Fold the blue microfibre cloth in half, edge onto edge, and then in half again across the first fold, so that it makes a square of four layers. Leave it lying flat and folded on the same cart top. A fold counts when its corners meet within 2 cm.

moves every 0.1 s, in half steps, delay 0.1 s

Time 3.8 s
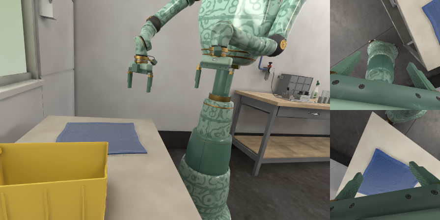C515 R469536468499600500586501449110e475447531 L547520426499600500414499551110e615467455

hold
R500498500 L500498500
Re496506504 Le498512504
Re491512507 Le497520506
R502500502e491514507 L502502502e497524508
Re495508505 Le498514504
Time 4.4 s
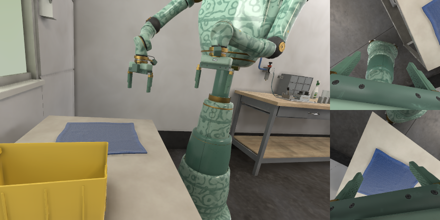C515 R469536468499600500586501449110e474449532 L547520426499600500414499551110e614469455

R500500500
hold
hold
hold
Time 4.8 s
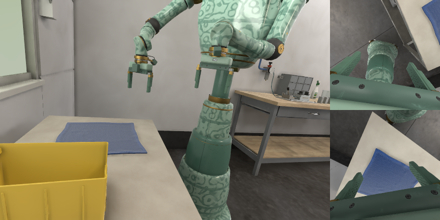C515 R470536468499600500586501449110e473450533 L547520427499600500414499551110e614471456

R490498485500470504491 L489502493500508502491
R479494469501440508483 L475506487500518504483
R475494459501426510500 L470510484499522506500
R477494459503426512491 L470510484499522506491
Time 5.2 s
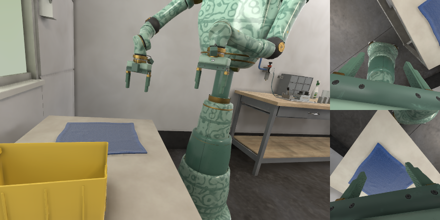C515 R467536464496600500597504475093e473450530 L544521425497600500419498558093e613470453

R476494461505426513500 L470508484499522506500
R476492461505426511491 L469506488499522506491
R474492461507426511500 L471506487499520506500
R474494461507428513492 L471508487499520506492
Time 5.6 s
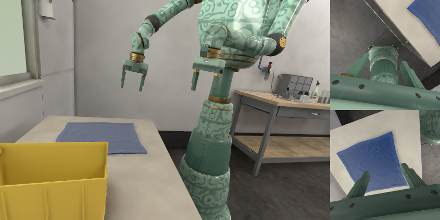C515 R462534455488599499595512528075e473449522 L537523422494600500429495570075e609467448

R476494461509428513500 L470508484499522506500
R478494461511426511491 L469508486499522506491
R474492461513426512500 L469506486499520508500
R476492461512428514491 L469506486497520508491
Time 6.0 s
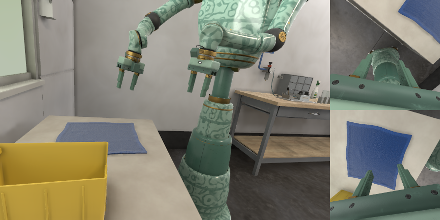C515 R456533447481598498566515574058e474447514 L531525419490599501441493580058e605464443

R476492461514428514500 L469508486497522506500
R476494461516428514492 L471508487497522506492
R476494461516428514500 L471506487497520506500
R476492461519430512491 L469508486497520506491
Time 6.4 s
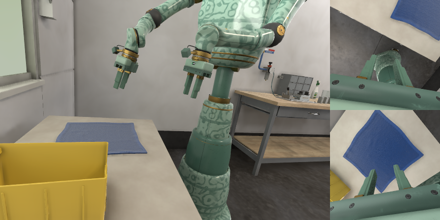C515 R451532438473596497519509598041e476446505 L524527416486599501454493589041e600460439

R474492461521430513500 L469508486497522508500
R476492463520434515500 L473506487497520508500
R487494476513458510500 L483502492498512504500
hold
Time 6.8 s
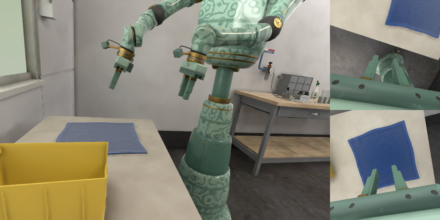C515 R446531430466594496471494596032e480443495 L518529413481598501468493594032e595455437

R500498502500498500500
hold
L502500500
hold
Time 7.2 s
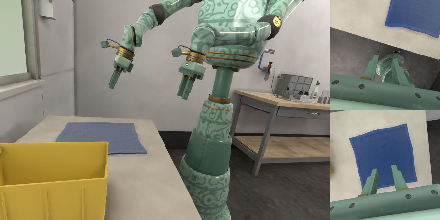C515 R446531430466594496468493595032e480443494 L518528413481598501469493595032e594454437

hold
hold
hold
Re490502503 Le504512498
Re485506506 L500498500e506520497
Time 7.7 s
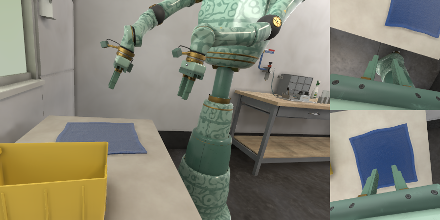C515 R446531430466594496469493595032e480443494 L518528413481598501469493595032e594455437

R500498500e485512510 Le508524497
Re484514512 Le506526497
Re482516512 Le508530497
Re482518512 Le508534497
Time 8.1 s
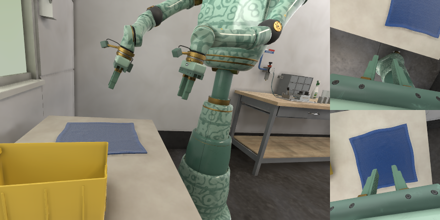C515 R446531430466594496469493595032e477445496 L518528412481598501469493595032e595459436

Re482520512 L500498500e506536497
Re480522514 Le506540497
Re480524514 Le504542496
R500498500e480526514 L500498500e504544496
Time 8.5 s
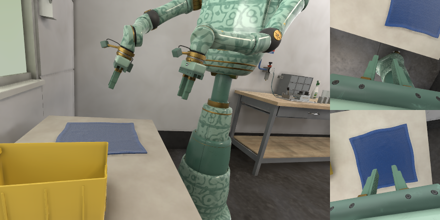C515 R446530430466594495469493595032e473449498 L518528413481598501469493595032e597467436

Re480526512 Le502544496
Re480528512 Le500544498
Re483528510 Le498544498
Re483528510 Le496542498
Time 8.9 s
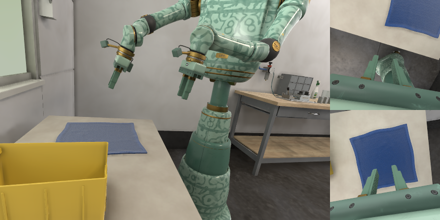C515 R446530430466594495469493595032e469455501 L518528413481598501469493595032e597476435

Re483526508 Le496542498
Re483526508 Le494542497
Re485528506 Le492542497
Re485528506 Le492540497
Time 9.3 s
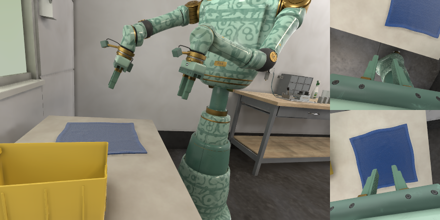C515 R446530430466594495469493595032e465461503 L518528413481598501469493595032e597486434

Re485526504 L500500500e490540499
Re485526504 Le488540499
Re487526505 L500500500e488538499
Re490524503 Le488534499
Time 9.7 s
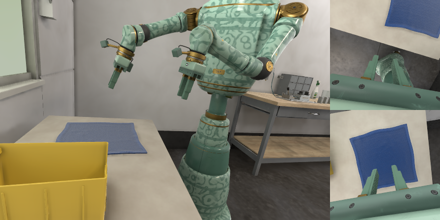C515 R446530430466594495469493595032e462467504 L518528413481598501469493595032e595494434

R500500500e490520501 L500500500e490530499
Re492518501 Le490526499
Re494514501 Le492522499
Re494512501 Le492518501
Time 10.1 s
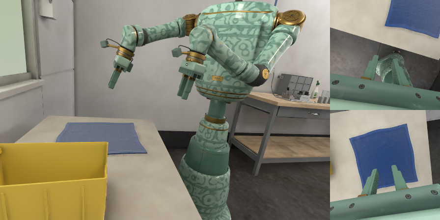C515 R446530430466594495469493595032e460471504 L518528413481598501469493595032e593501434

R502502502
Re498508500 Le496510500
L500502502
R500500500
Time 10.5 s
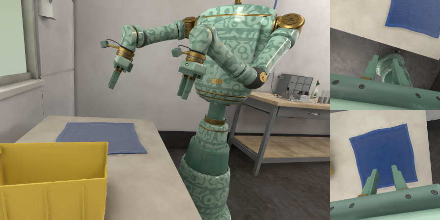C515 R446531430466594495469493595032e459473505 L518528413481598501469493595032e591504434

L500500500
hold
hold
hold
L500498500e517490462
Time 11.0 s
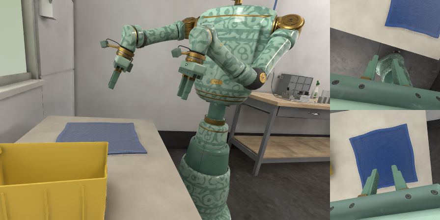C515 R446531430466594495469493595032e459473504 L518529413482598501469493595032e591504434

L500498500500500502500e531476427
L500498498e534462415
Le530450419
Le523442424
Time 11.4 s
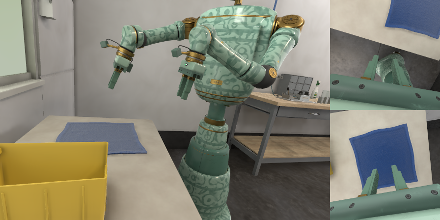C515 R446531430466594496469493595032e459473504 L518528413481598501469493595032e596500422

Le518436430
Le513430437
L500498500e509424445
Le503420454
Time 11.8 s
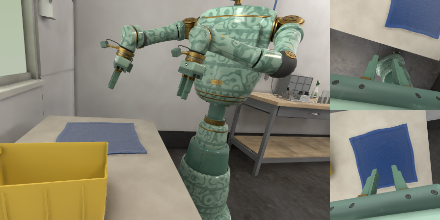C515 R446531430466594496469493595032e459474504 L518529413481598500469494595032e600487408

L500498502e499418462
Le496416467
L502498502e491416475
Le488424484
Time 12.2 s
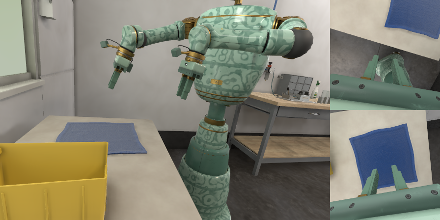C515 R446531430466594496469493595032e459474504 L518529413481598501469493595032e599470399

hold
hold
hold
hold
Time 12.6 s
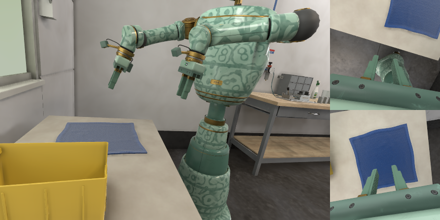C515 R446531430466594496469493595032e459474504 L518529413481598501468493595032e598460397

L500498500
hold
Re498504500 Le500498498
Re496508502 Le500500496
R500498500e494510501 Le501504494
R500496500e492512501 Le501506492
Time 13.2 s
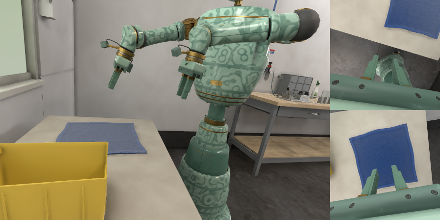C515 R446531430466594496469493595032e459474505 L518529413481598501469493595032e598460397

Re492514499 Le501508492
Re492516499 L500496500e501510492
Re492516499 Le501512490
Re490518499 Le501512490
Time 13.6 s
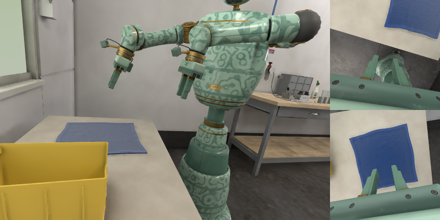C515 R446530430466594495469493595032e457477505 L518528413481598501469493595032e598462395

Re488520499 Le501512488
Re488522499 Le499514488
Re488524497 Le499516488
R500496500e488522497 Le499516488
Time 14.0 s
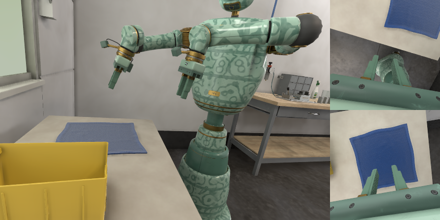C515 R446531430466594495469493595032e455482504 L518528413481598501468493595032e598465393

Re488522497 Le499516488
Re489522495 Le499514490
Re489522495 Le499514490
Re489520495 Le499516490
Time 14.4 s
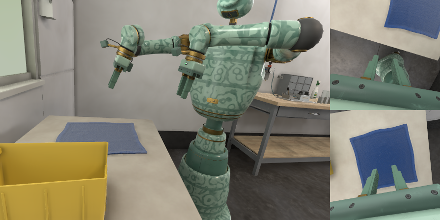C515 R446530430466594495469493595032e452486503 L518528413481598501469493595032e597468391

Re489518495 Le499516490
Re489518495 Le499514490
Re489518495 Le499514490
Re489518495 Le497516490
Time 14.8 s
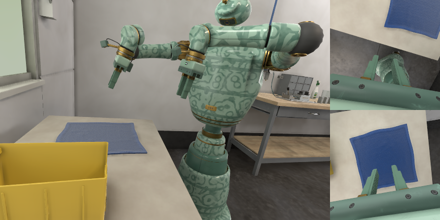C515 R446530430466594495469494595032e450490502 L518528413481598501468493595032e597471389

Re489518493 Le497516490
Re489518493 Le497516490
Re489518493 Le497516492
R500500502e491514495 Le497514492
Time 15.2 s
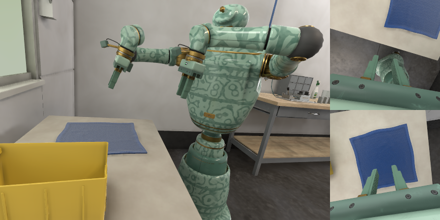C515 R446530430466594495469493595032e447494501 L518528413481598501468493595032e596475387

Re493512495 Le499510494
Re495510495 L500500500e498510496
R502500500e496508496 Le498510496
Re496506496 Le498508496
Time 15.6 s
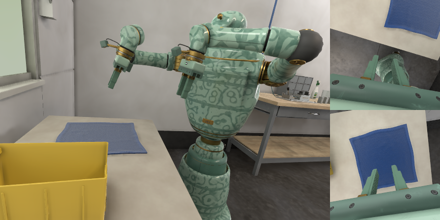C515 R446530430466594495469494595032e445497500 L518528413482598501468493595032e596477386

R500502500
Re498504498 Le500504498
hold
hold
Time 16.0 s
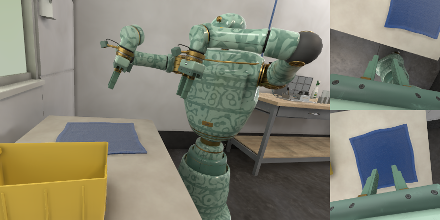C515 R446531430466594495469493595032e445498500 L518528412482598501468493595032e595478385

hold
hold
R502504500e498502500 L500506500e500504498
R500516500e496506500 L500516500e500508496
R498530500502498500500e494514499 L500530500e499516492
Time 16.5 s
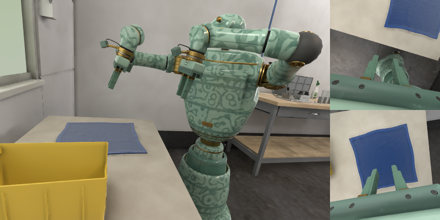C515 R446531430466594495469493595032e445498499 L518529413482598501468493595032e595479385

R498542498e492524499 L500542498502500500500e497526490
R500550500e490532499 L500550498e495532487
R500554500e488538499 L500552500e493536487
R500550500e488540497 L500550500e492538485
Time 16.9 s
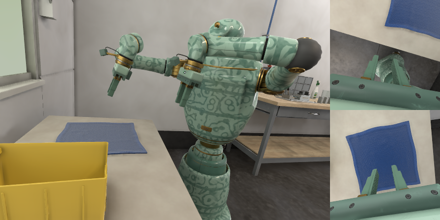C515 R446540430466594496468492594032e443503499 L518537412482598502468492595032e595484383

R500544500e489540495 L500544502e492538485
R502544502e489540495 L500544500e491536487
R502544502e489540495 L502544502e492536485
R500544500e489540495 L502544502e492536485
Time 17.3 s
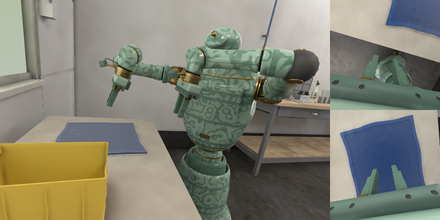C515 R446550430466594496468493594032e441512499 L518548412482598502468492595032e593492380

R500544500e489540495 L502544502e492536485
R502544502e489540495 L500544500e491534487
R502540502e488538497 L502540502e491532487
R502530504e488534497 L502532504e493526489
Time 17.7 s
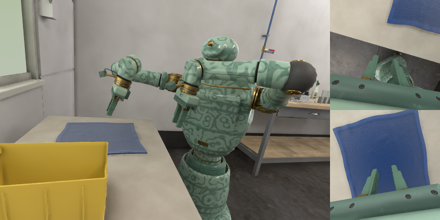C515 R446560430466594496468493594032e438520498 L518557412482598502468492595032e592499377

R502516504e492524497 L502518504e496514498
R502502502e498506498 L502504502498500500500e498498498
Le502492502
hold
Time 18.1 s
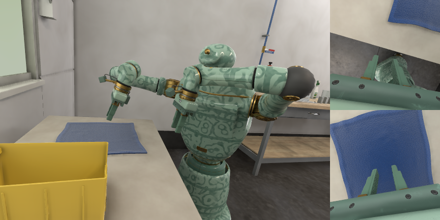C515 R446564430466594496468493595032e436525498 L518562412482598501468493595032e591502376

R500504500500500500500
hold
R495500489 L494500499
R475500453 L473504493
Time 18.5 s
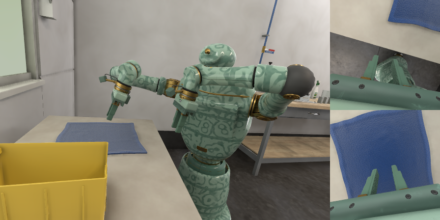C515 R446564430466594495468493595032e436525498 L518562412482598501468493595032e591501376

R455502418 L452510484
R447506405 L442514481
R448506409498502502500 L444514483
R454506414 L449514486500502502500
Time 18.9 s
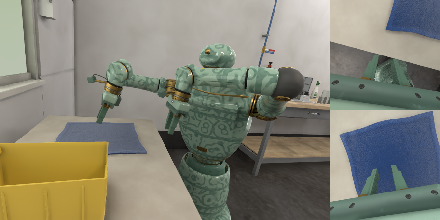C515 R438564416466594496468492595032e438527487 L509563410482598501468493595032e584504378

R456506416 L451518486
R455508418 L452520484
R457512424 L453520486
R460518429 L457522489
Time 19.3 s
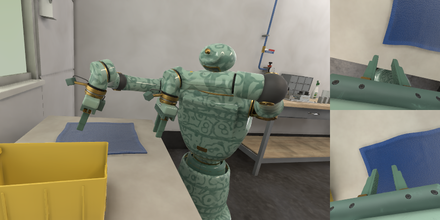C515 R428566398466594496469493595032e443530471 L498567407482598502469493595032e576509380

R464526431 L461524489
R465534435 L463528490
R472534446 L469526490
R483522470 L482516496
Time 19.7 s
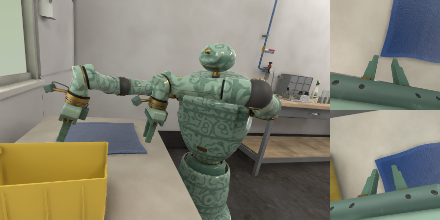C515 R420571384466594496469493595032e452533456 L490572404482598501469493595032e570515383

L496504500
hold
hold
hold
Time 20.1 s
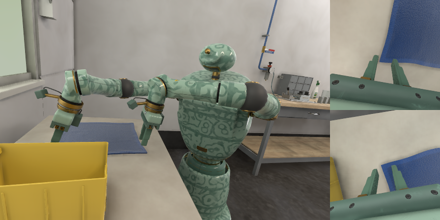C515 R418574380466594496469493595032e455534452 L487574403481598501469493595032e568517384

R504530496 L506530497500498500500
R509558491 L513558495
R509558491500498500500 L511558495
R504534496 L506536499
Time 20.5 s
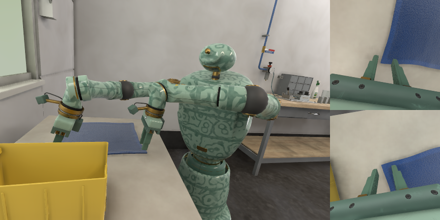C515 R419580379465594496469493595032e456537451 L489581403481598501468493595032e569520383

R502512502 L504514502
hold
hold
hold
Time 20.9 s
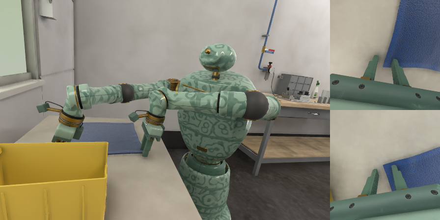C515 R419584379465594495468493595032e456539451 L489585402481598501468493595032e569523382

R500504500
R500504502500500500492 L500504502500500498492
R500504504 L500504504
R497504508500500500484 L497504508500500500491
R497504510 L497504510
R497506510500500500492 L497504510500500500492
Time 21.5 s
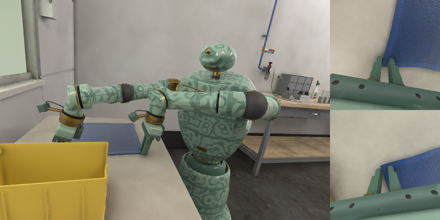C515 R419584379465593495468493595016e455540452 L489585403481598501468493595015e569523382

R497506512 L497504512
R495506511 L497504510500500500495
R495506509 L497504510
R495506507
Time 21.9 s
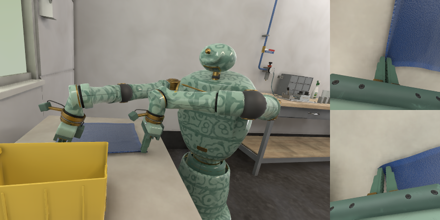C515 R419584381465593495468493595007e453540454 L489585405481598501468493595002e568523383

R497506506 L500506504
hold
hold
hold
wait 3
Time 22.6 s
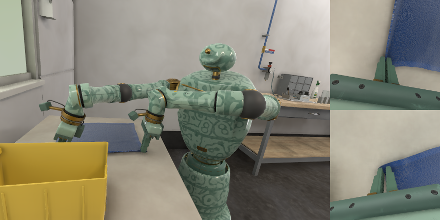C515 R419584382465593495468493595007e453540455 L488585406481598501468493595002e567523383

hold
R504482496498500498500 L506482497498500498500
R512458487498500496500 L514456488496500496500
R525436473496500496495 L527436473495500495500
R537428460494502497500 L539428460494500497500
R542422453494502499500 L544424453494500499500
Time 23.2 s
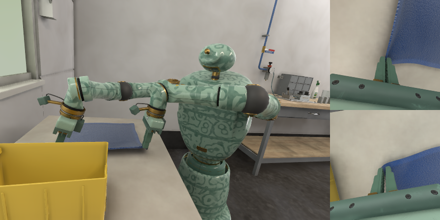C515 R421577379467594493468495595006e455537452 L491578403483599499468496595002e570517382

R542418451496500500500 L542418451494500497500
R535410458496498500500 L535410458
R526410469494500499500 L526410471
R508428501492500499500 L508430503500500500500
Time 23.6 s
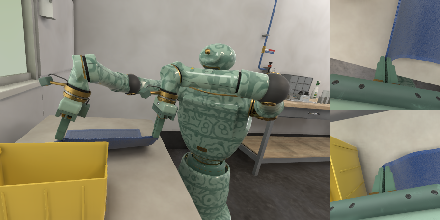C515 R429560369468594490468499595002e466525442 L499560393484599496468499595002e579507379

R492450533490500499500 L492450533504500500500
R477468556489500495500 L481466556506500501500
R473488571487500494500e409522590 L478488570508500503500
R477506576487500494500 L477506572508500503500
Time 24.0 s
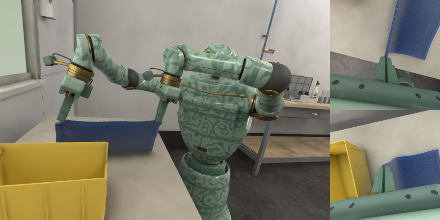C515 R428548373469594484468506595002e460522448 L499549398483599498468497595002e579501383

R486514553 L484510548
R495508522
R504502502
L504498498
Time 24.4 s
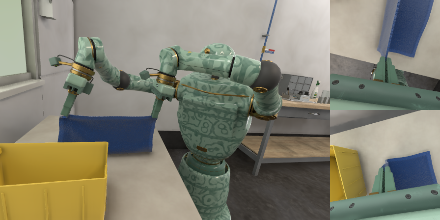C515 R425549383472593478469512594002e449526461 L495550407482598501468493595002e575501386

hold
hold
R500498502 L502498502
R498498504
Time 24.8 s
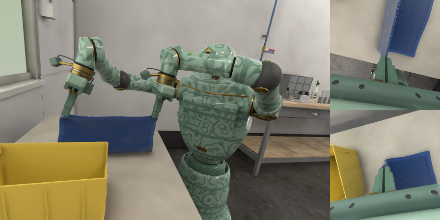C515 R425549383472594479469512594002e449526461 L496550407482598501468493595002e575501385

hold
hold
hold
hold
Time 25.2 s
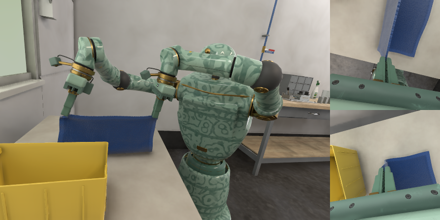C515 R425549384472594479469512594002e448526462 L496550407482598501468493595002e575501386

hold
hold
hold
hold
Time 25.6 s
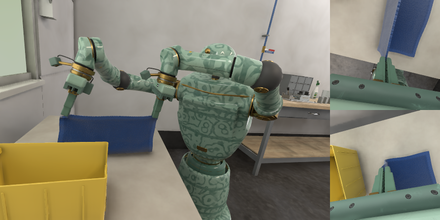C515 R425549384472594479469512594002e448526462 L496550407482598501468493595002e575501386

hold
R492504537490498499500 L489514539506498503500
R481512574482498496500 L477530576509498505500
R473524591479498491500 L471540591511498505500
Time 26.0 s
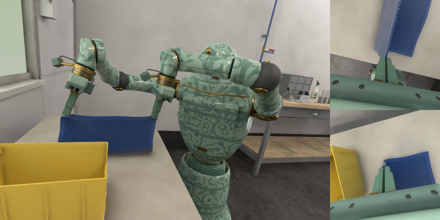C515 R424550388472592474468516593002e446528465 L494552412481598504467490594002e574501386

R476534582479498491500 L475544578513498506500
R482552570481498492500 L481552562513498506500
R482564564483498494500 L483558558511500505500
R483572558 L484564552
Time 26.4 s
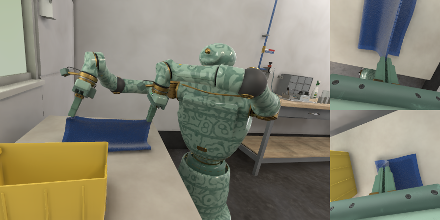C515 R419559404477589461468531589002e437537489 L489562427477597511467481592002e567507389

R486574551496500498500 L487566545
R487570541 L490562537
R490562531 L491554529
R495550522 L494544517
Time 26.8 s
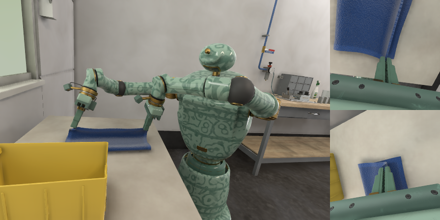C515 R416574414479588458468534588002e436544505 L486576436477596513467480592002e561514392

R499540512 L499536510
R499522506 L502520504
hold
hold
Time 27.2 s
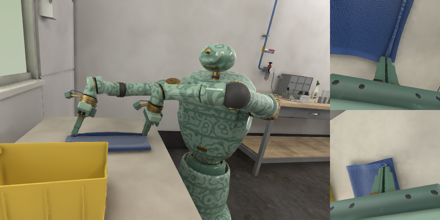C515 R415581416479588458468534588002e437546510 L485582438477596513467479592002e559518393

hold
L500498500
L500498500502500500500
R502498498
R502498496
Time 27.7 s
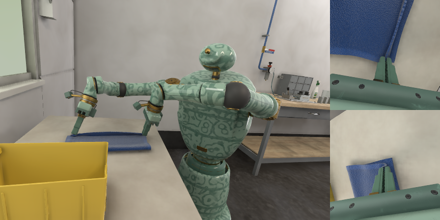C515 R415581416479588458468534588002e437546510 L485582438477596514467479592002e559519393

R502498498
R502498500
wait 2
R502498500500500500520 L500498502500500500520
R502496500 L500496502
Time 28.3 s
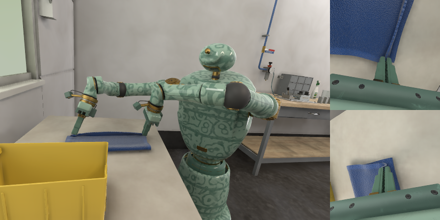C515 R415581416479588458468534588002e437546509 L485582438477596514467479592002e559519392

R500494500 L502494500
R502488502 L502488500
R505464509 L506464499
R508440515500502500500 L511440495
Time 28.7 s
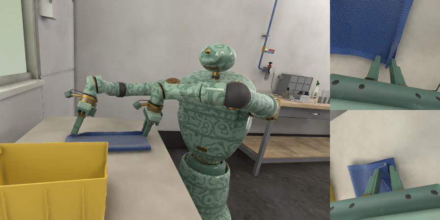C515 R416580416479588458468534588022e437546509 L485581438477596514467479592022e559518392

R507446511500506496500 L525444489498500500500
R502470498501514490505 L541464481498500498508e530464481
R497488488504526482500 L560478467497500494500
R498490482507538475505 L582484457497500492516
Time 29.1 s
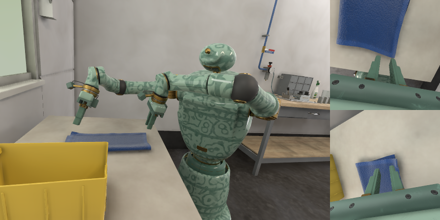C515 R417571418480589459474535590027e436543508 L490571436477596513467480592022e564511390

R498490480510550469500 L603488450495500491500
R499492476510560467505 L615490443493500489507
R497494473514566467500 L624492440493500487500
R497494473516568468500 L626492438493500487504
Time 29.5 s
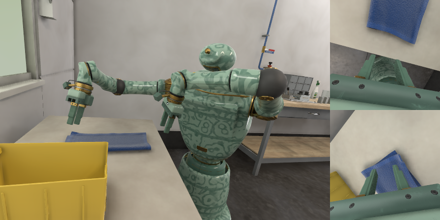C515 R416569413487595471513531594037e436540496 L510568425482598509466485593045e580505380

R499496474518566470500 L622490440493500487500
R499498478519564474500 L615490443493500487500
R496498479518558480500 L605488450493500487500
R498500482516552484503 L596486455493500489500
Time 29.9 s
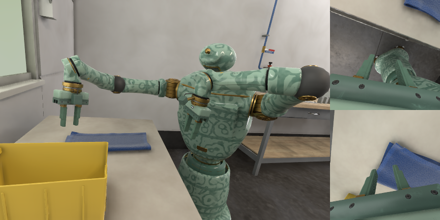C515 R415569408499599487561511579037e439534480 L535566413490599505465492593049e602501373

R498504484516548488500 L588482458495500489500
R498506486517546490500 L581482459495500489500
R498510486517546490500 L577480461495500491500
R498512486517542492500 L570482466497502492500
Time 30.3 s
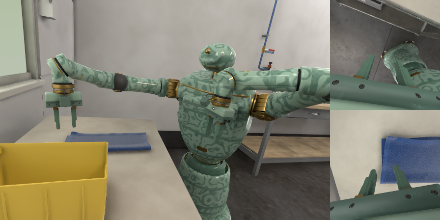C515 R415570404507600498585495552040e445530467 L553563404496600502464497593049e620499372

R499508492511526495500 L547488479
L519496492498500496500
L502498500
R500498502
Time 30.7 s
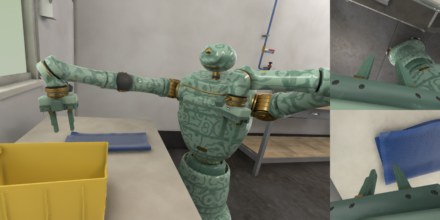C515 R415571402512599504594487533040e452527456 L563560399499600500465500594049e631499373

R502498500
hold
hold
hold
hold
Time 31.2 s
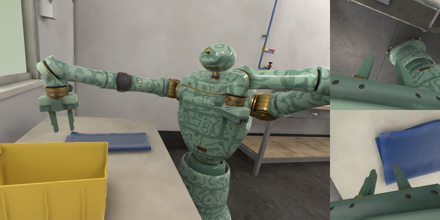C515 R414571402512599504593488533040e452527456 L563560399500600500465500594049e630498373

R500498502
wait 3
R502536498
R505570495
R502570496
R500542498
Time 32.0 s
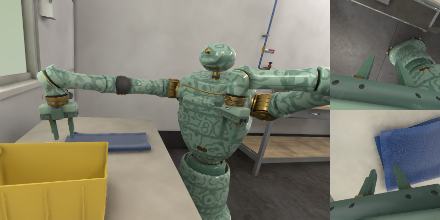C515 R415581401512599504593488533040e451532457 L563560399500600500465500594049e630498373

R500516500
R502504500
hold
hold
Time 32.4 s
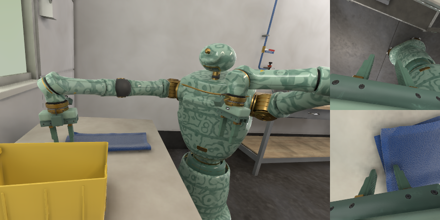C515 R415584401512599504593488533040e451535457 L563560399500600500465500594049e630498373

hold
R500502502
hold
hold
R502502500500500500490
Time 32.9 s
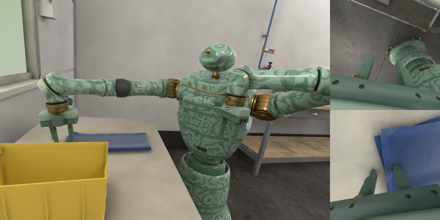C515 R415585401512599504593488533040e451535457 L563560399500600500465500594049e630498373

R506502503
R509502505500500500490
R511502505
R511504505500500500490
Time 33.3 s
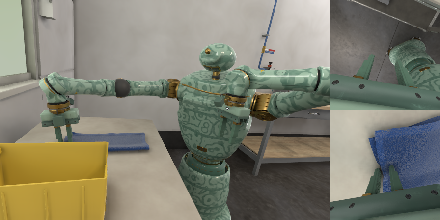C515 R416585401512599504593488533020e450535459 L563560399500600500465500594049e630498373

R513504506
R511504505502500500495
R511504505502500500495
R510506503500500500500
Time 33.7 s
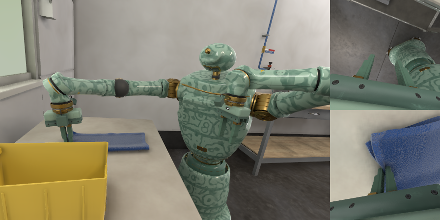C515 R418585402511599505594488533005e448536462 L563560399500600500465500594049e630498373

R506504503
hold
R502504500500500500490
hold
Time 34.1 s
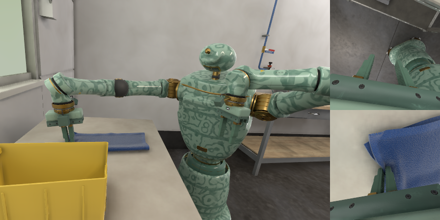C515 R419585403511599504594488533005e447536464 L563560399500600500465500594049e630498373

hold
R504482500497494508500
R510462503492488517500
R515446506491482521500
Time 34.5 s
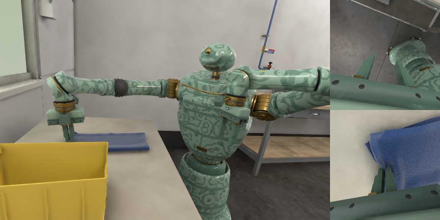C515 R419582402507600503593493536004e446536465 L563560399500600500465500594049e630499373

R521442511491478521500
R523442509493476521500
R525444511495476522500
R527446511495476524500
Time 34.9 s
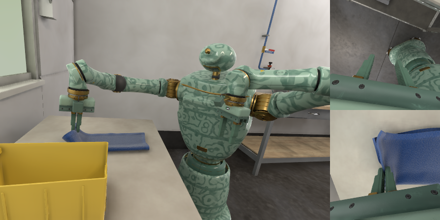C515 R424571404491600497586510550004e441533475 L563560399500600500465500594049e630498373

R531446512495478526500
R537448514495480528500
R541448515495484528500
R548448518494488530500
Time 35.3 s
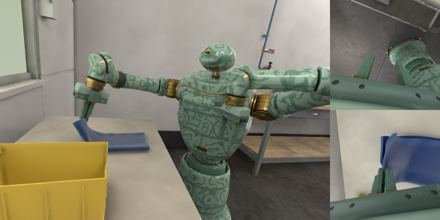C515 R431560407473596490574528561004e439528480 L563560399500600500465500594049e630498373

R556452521492494531500
R564464524493496529500
R570476524493498525500
R573486527493500521500
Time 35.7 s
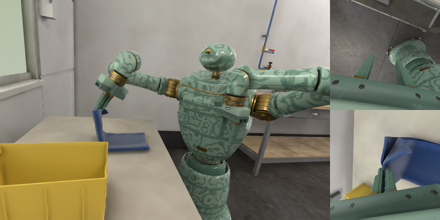C515 R443551411453587483563546563004e439521484 L563560399500600500465500594049e630498373

R577494529494502515500
R580506536493506509500
R582520538492510503500
R574530535492512497500
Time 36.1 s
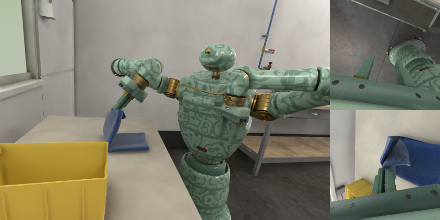C515 R459551417444580480559556558004e441513483 L563560399500600500465500594049e630498373

R565534532493516489500
R555540527496518479500
R546544522497520471500
R529530511498514480500e492520497
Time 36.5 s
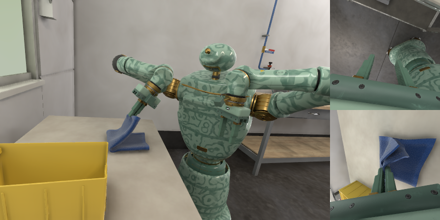C515 R472559424450585482570552549004e444508480 L563560399500600500465500594049e630498373

R511510505
hold
hold
hold
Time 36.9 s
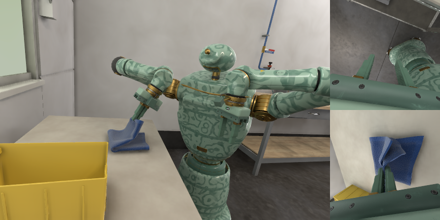C515 R474562425454588484575548546004e443510479 L563560399500600500465500594049e630499373

hold
hold
hold
hold
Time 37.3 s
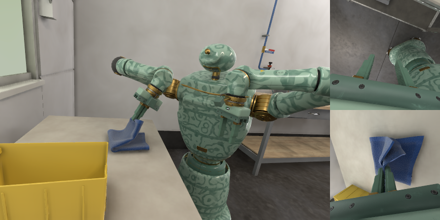C515 R474562425454588484575548546004e443510479 L563560399500600500465500594049e630499373

R500498500500502498500
hold
hold
hold
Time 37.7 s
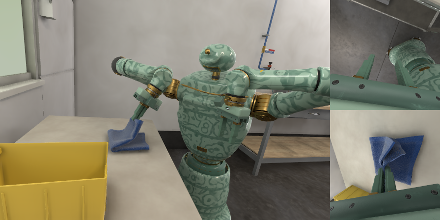C515 R474562424455588484576547545004e443510479 L563560399500600500465500594049e630499373

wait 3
R504504502501508488500
R507508505503514478500
R509510505503518474500
R509514505503518476500
R511518505502516480500
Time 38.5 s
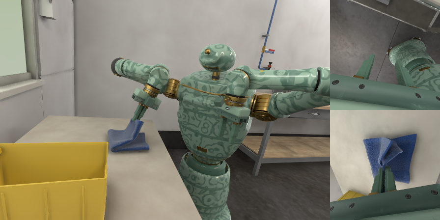C515 R475563425465593489584537539004e442512481 L563560399500600500465500594049e630499373

R513522508502514482500
R517526506502514486500
R519528506501512488500
R516518504501508492500
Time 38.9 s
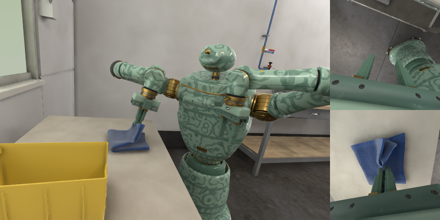C515 R478568426476597494592525530004e441516482 L563560399500600500465500594049e630499373

R506506503
hold
hold
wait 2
R514520504498504502500
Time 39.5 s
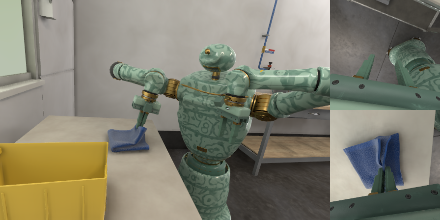C515 R479570426479598495594522527004e441517481 L563560399500600500465500594049e630499373

R525540507495506505500
R526544505494504513500
R520534500493500521500
R510520499494500517500
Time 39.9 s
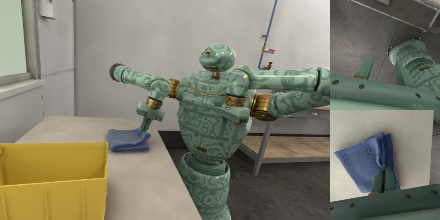C515 R483578427472596492593529524004e442519477 L563560399500600500465500594049e630499373

R504506500497500508500
hold
hold
hold
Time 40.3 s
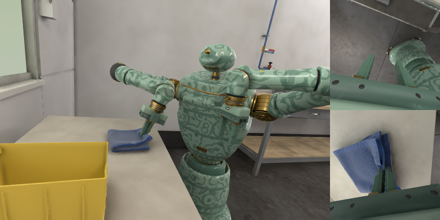C515 R484580427467594491591535524004e444518473 L563560399500600500465500594049e630499373

R486474496502498502500
R473446493504494504500
R457424487505488511500e499464526
R448416480504484517500e499466524
R437420474504482519500
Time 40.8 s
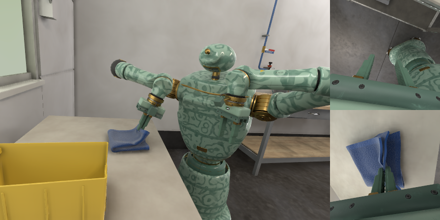C515 R479570425464593491588537529004e444513476 L563560399500600500465500594049e630499373

R429428469504480519500
R420440464504482515500
R414456464505486511500
R410474461503490506500
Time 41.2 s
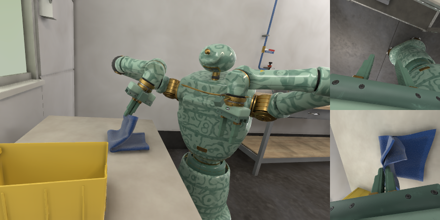C515 R465555419455589489579545542004e443510481 L563560399500600500465500594049e630499373

R414492462502492504500
R423510467502494502500
R439520473
R483514490498498504500
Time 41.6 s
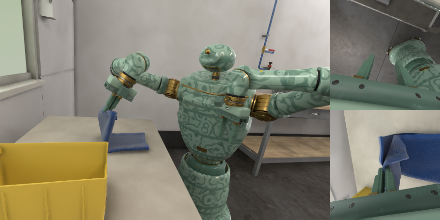C515 R447553411454588489576545548004e441516482 L563560399500600500465500594049e630499373

R529502507497498510500
R566494524497500512500
R585498532497502508500e511466491
R590512539496506502500e514470486
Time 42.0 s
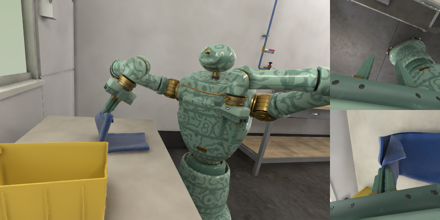C515 R450554412450585487573550547004e441515481 L563560399500600500465500594049e630499373

R590524543496510498500
R584538540498516486500
R574544535497518473500
R555544527498520466500
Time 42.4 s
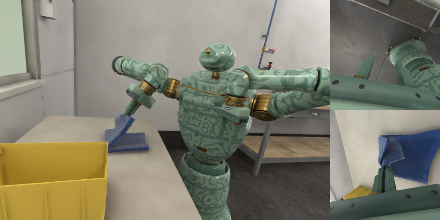C515 R468558420451586488577550541004e444509478 L563560399500600500465500594049e630499373

R540542521500520464500
R532542516502518466500
R531540514503514472500
R519524508502508482500
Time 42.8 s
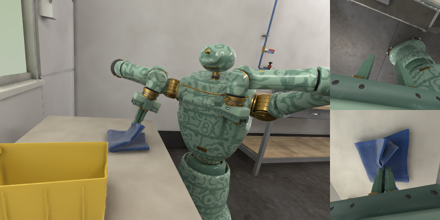C515 R477568424471595493591530529004e442514479 L563560399500600500465500594049e630499373

hold
R502500502
hold
hold
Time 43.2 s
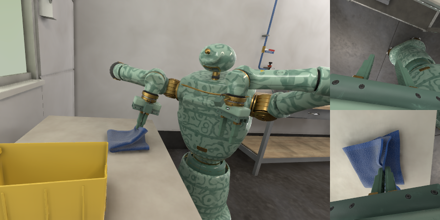C515 R480571425478597494594523527004e441517480 L563560399500600500465500594049e630499373

hold
R502498500
R506504503500502500500
R517522506500504500500
R525538509498504504500
R523540507494502515500
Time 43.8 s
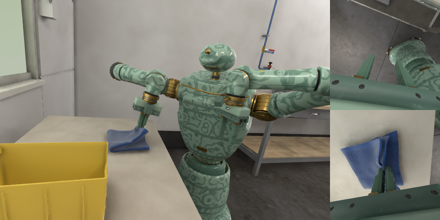C515 R481573426478597495594523525004e441518479 L563560399500600500465500594049e630499373

R518530502493502521500
R510516501496500514500
hold
hold
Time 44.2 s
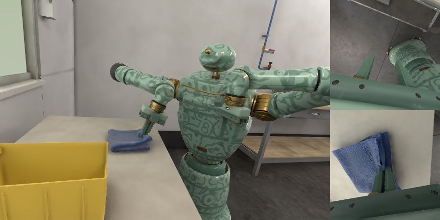C515 R485580426467594492591534524004e444518472 L563560399500600500465500594049e630499373

hold
hold
hold
R502500500
R502500498500502502500
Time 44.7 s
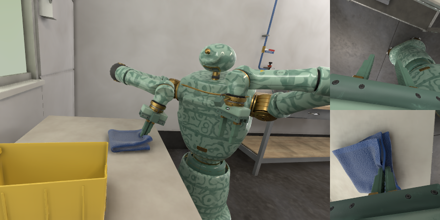C515 R485580426468594492591534524004e444518472 L563560399500600500465500594049e630499373

hold
hold
hold
R500498502500500500514
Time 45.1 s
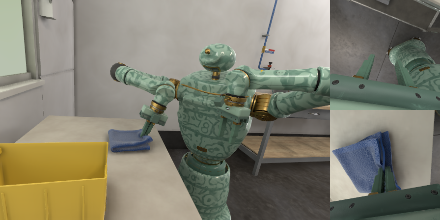C515 R485580426467594492591534523004e444518471 L563560399500600500465500594049e630499373

R500496502
R500494502
R502492500
R508484501e502496496
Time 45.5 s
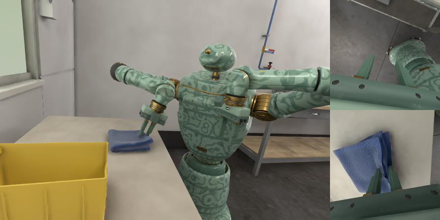C515 R485579426467594492591534523018e444517472 L563560399500600500465500594049e630499373

R512472503500500500504e504484498
R515464506
R513464506
R510476503
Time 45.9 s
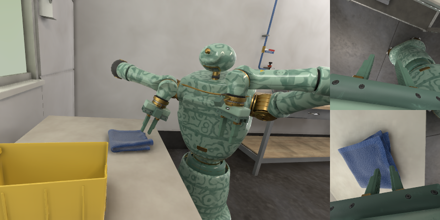C515 R487573427467594492591534523022e446514471 L563560399500600500465500594049e630498373

hold
hold
hold
R477500469504500482540
R455500440508498465540
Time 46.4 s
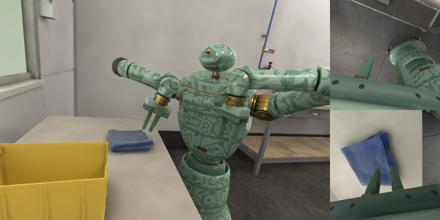C515 R488571427467594492591534523022e446511471 L563560399500600500465500594049e630498373

R449502438509500461540
R459504451506500468534
R474510467503500478500
R481522478502500484500
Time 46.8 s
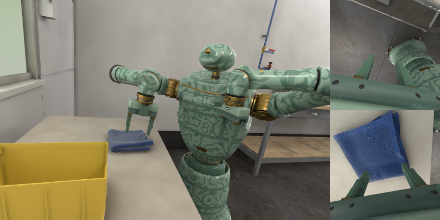C515 R479572415491600498596510525092e442521475 L563560399500600500465500594049e630498373

R486540486501500490500
R491550491501500494500
R496536496
hold
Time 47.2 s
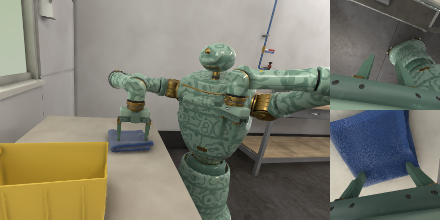C515 R476579412499600500597501525096e441528475 L563560399500600500465500594049e630498373

hold
R500498500500500500500
hold
hold
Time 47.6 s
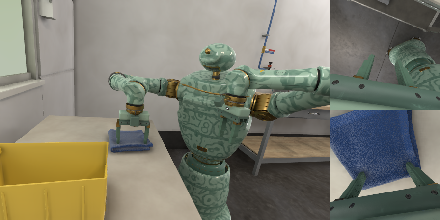C515 R475581411500600500597501525096e441529475 L563560399500600500465500594049e630498373

R502476502
R502454502
R502444502
R501446506
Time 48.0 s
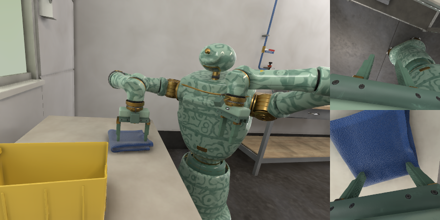C515 R475577411500600500597501525096e441526475 L563560399500600500465500594049e630498373

R500448516
R501450526
R501452540
R500452552e491478541
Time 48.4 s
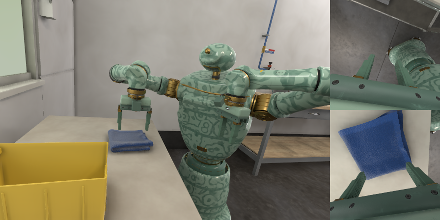C515 R476566414500600499597500525096e442520478 L563560399500600500465500594049e630498373

R500454564
R501456575
R502458587
R502462587
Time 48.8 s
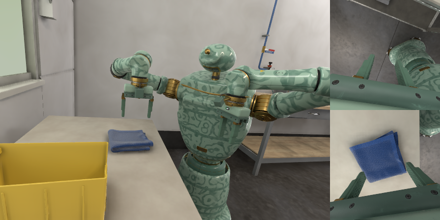C515 R476556427500600499597501525096e440515488 L563560399500600500465500594049e630499373

R501476557
R499492522
hold
hold
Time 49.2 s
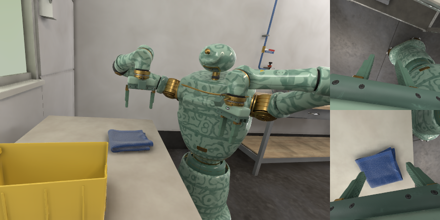C515 R476551439500600499597501525096e439512499 L563560399500600500465500594049e630499373

R502498502
hold
hold
hold
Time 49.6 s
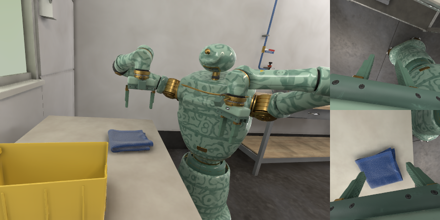C515 R476551439500600500597500525096e439512499 L563560399500600500465500594049e630499373

hold
hold
hold
hold
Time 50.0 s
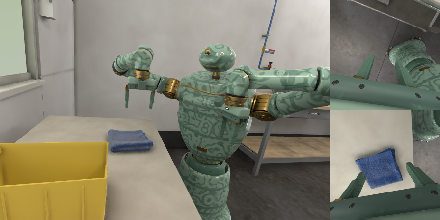C515 R476551439500600500597500525096e439512499 L563560399500600500465500594049e630499373

hold
hold
hold
hold
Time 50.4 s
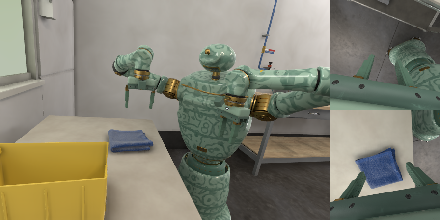C515 R476551439500600500597500525096e439512499 L563560399500600500465500594049e630499373

done
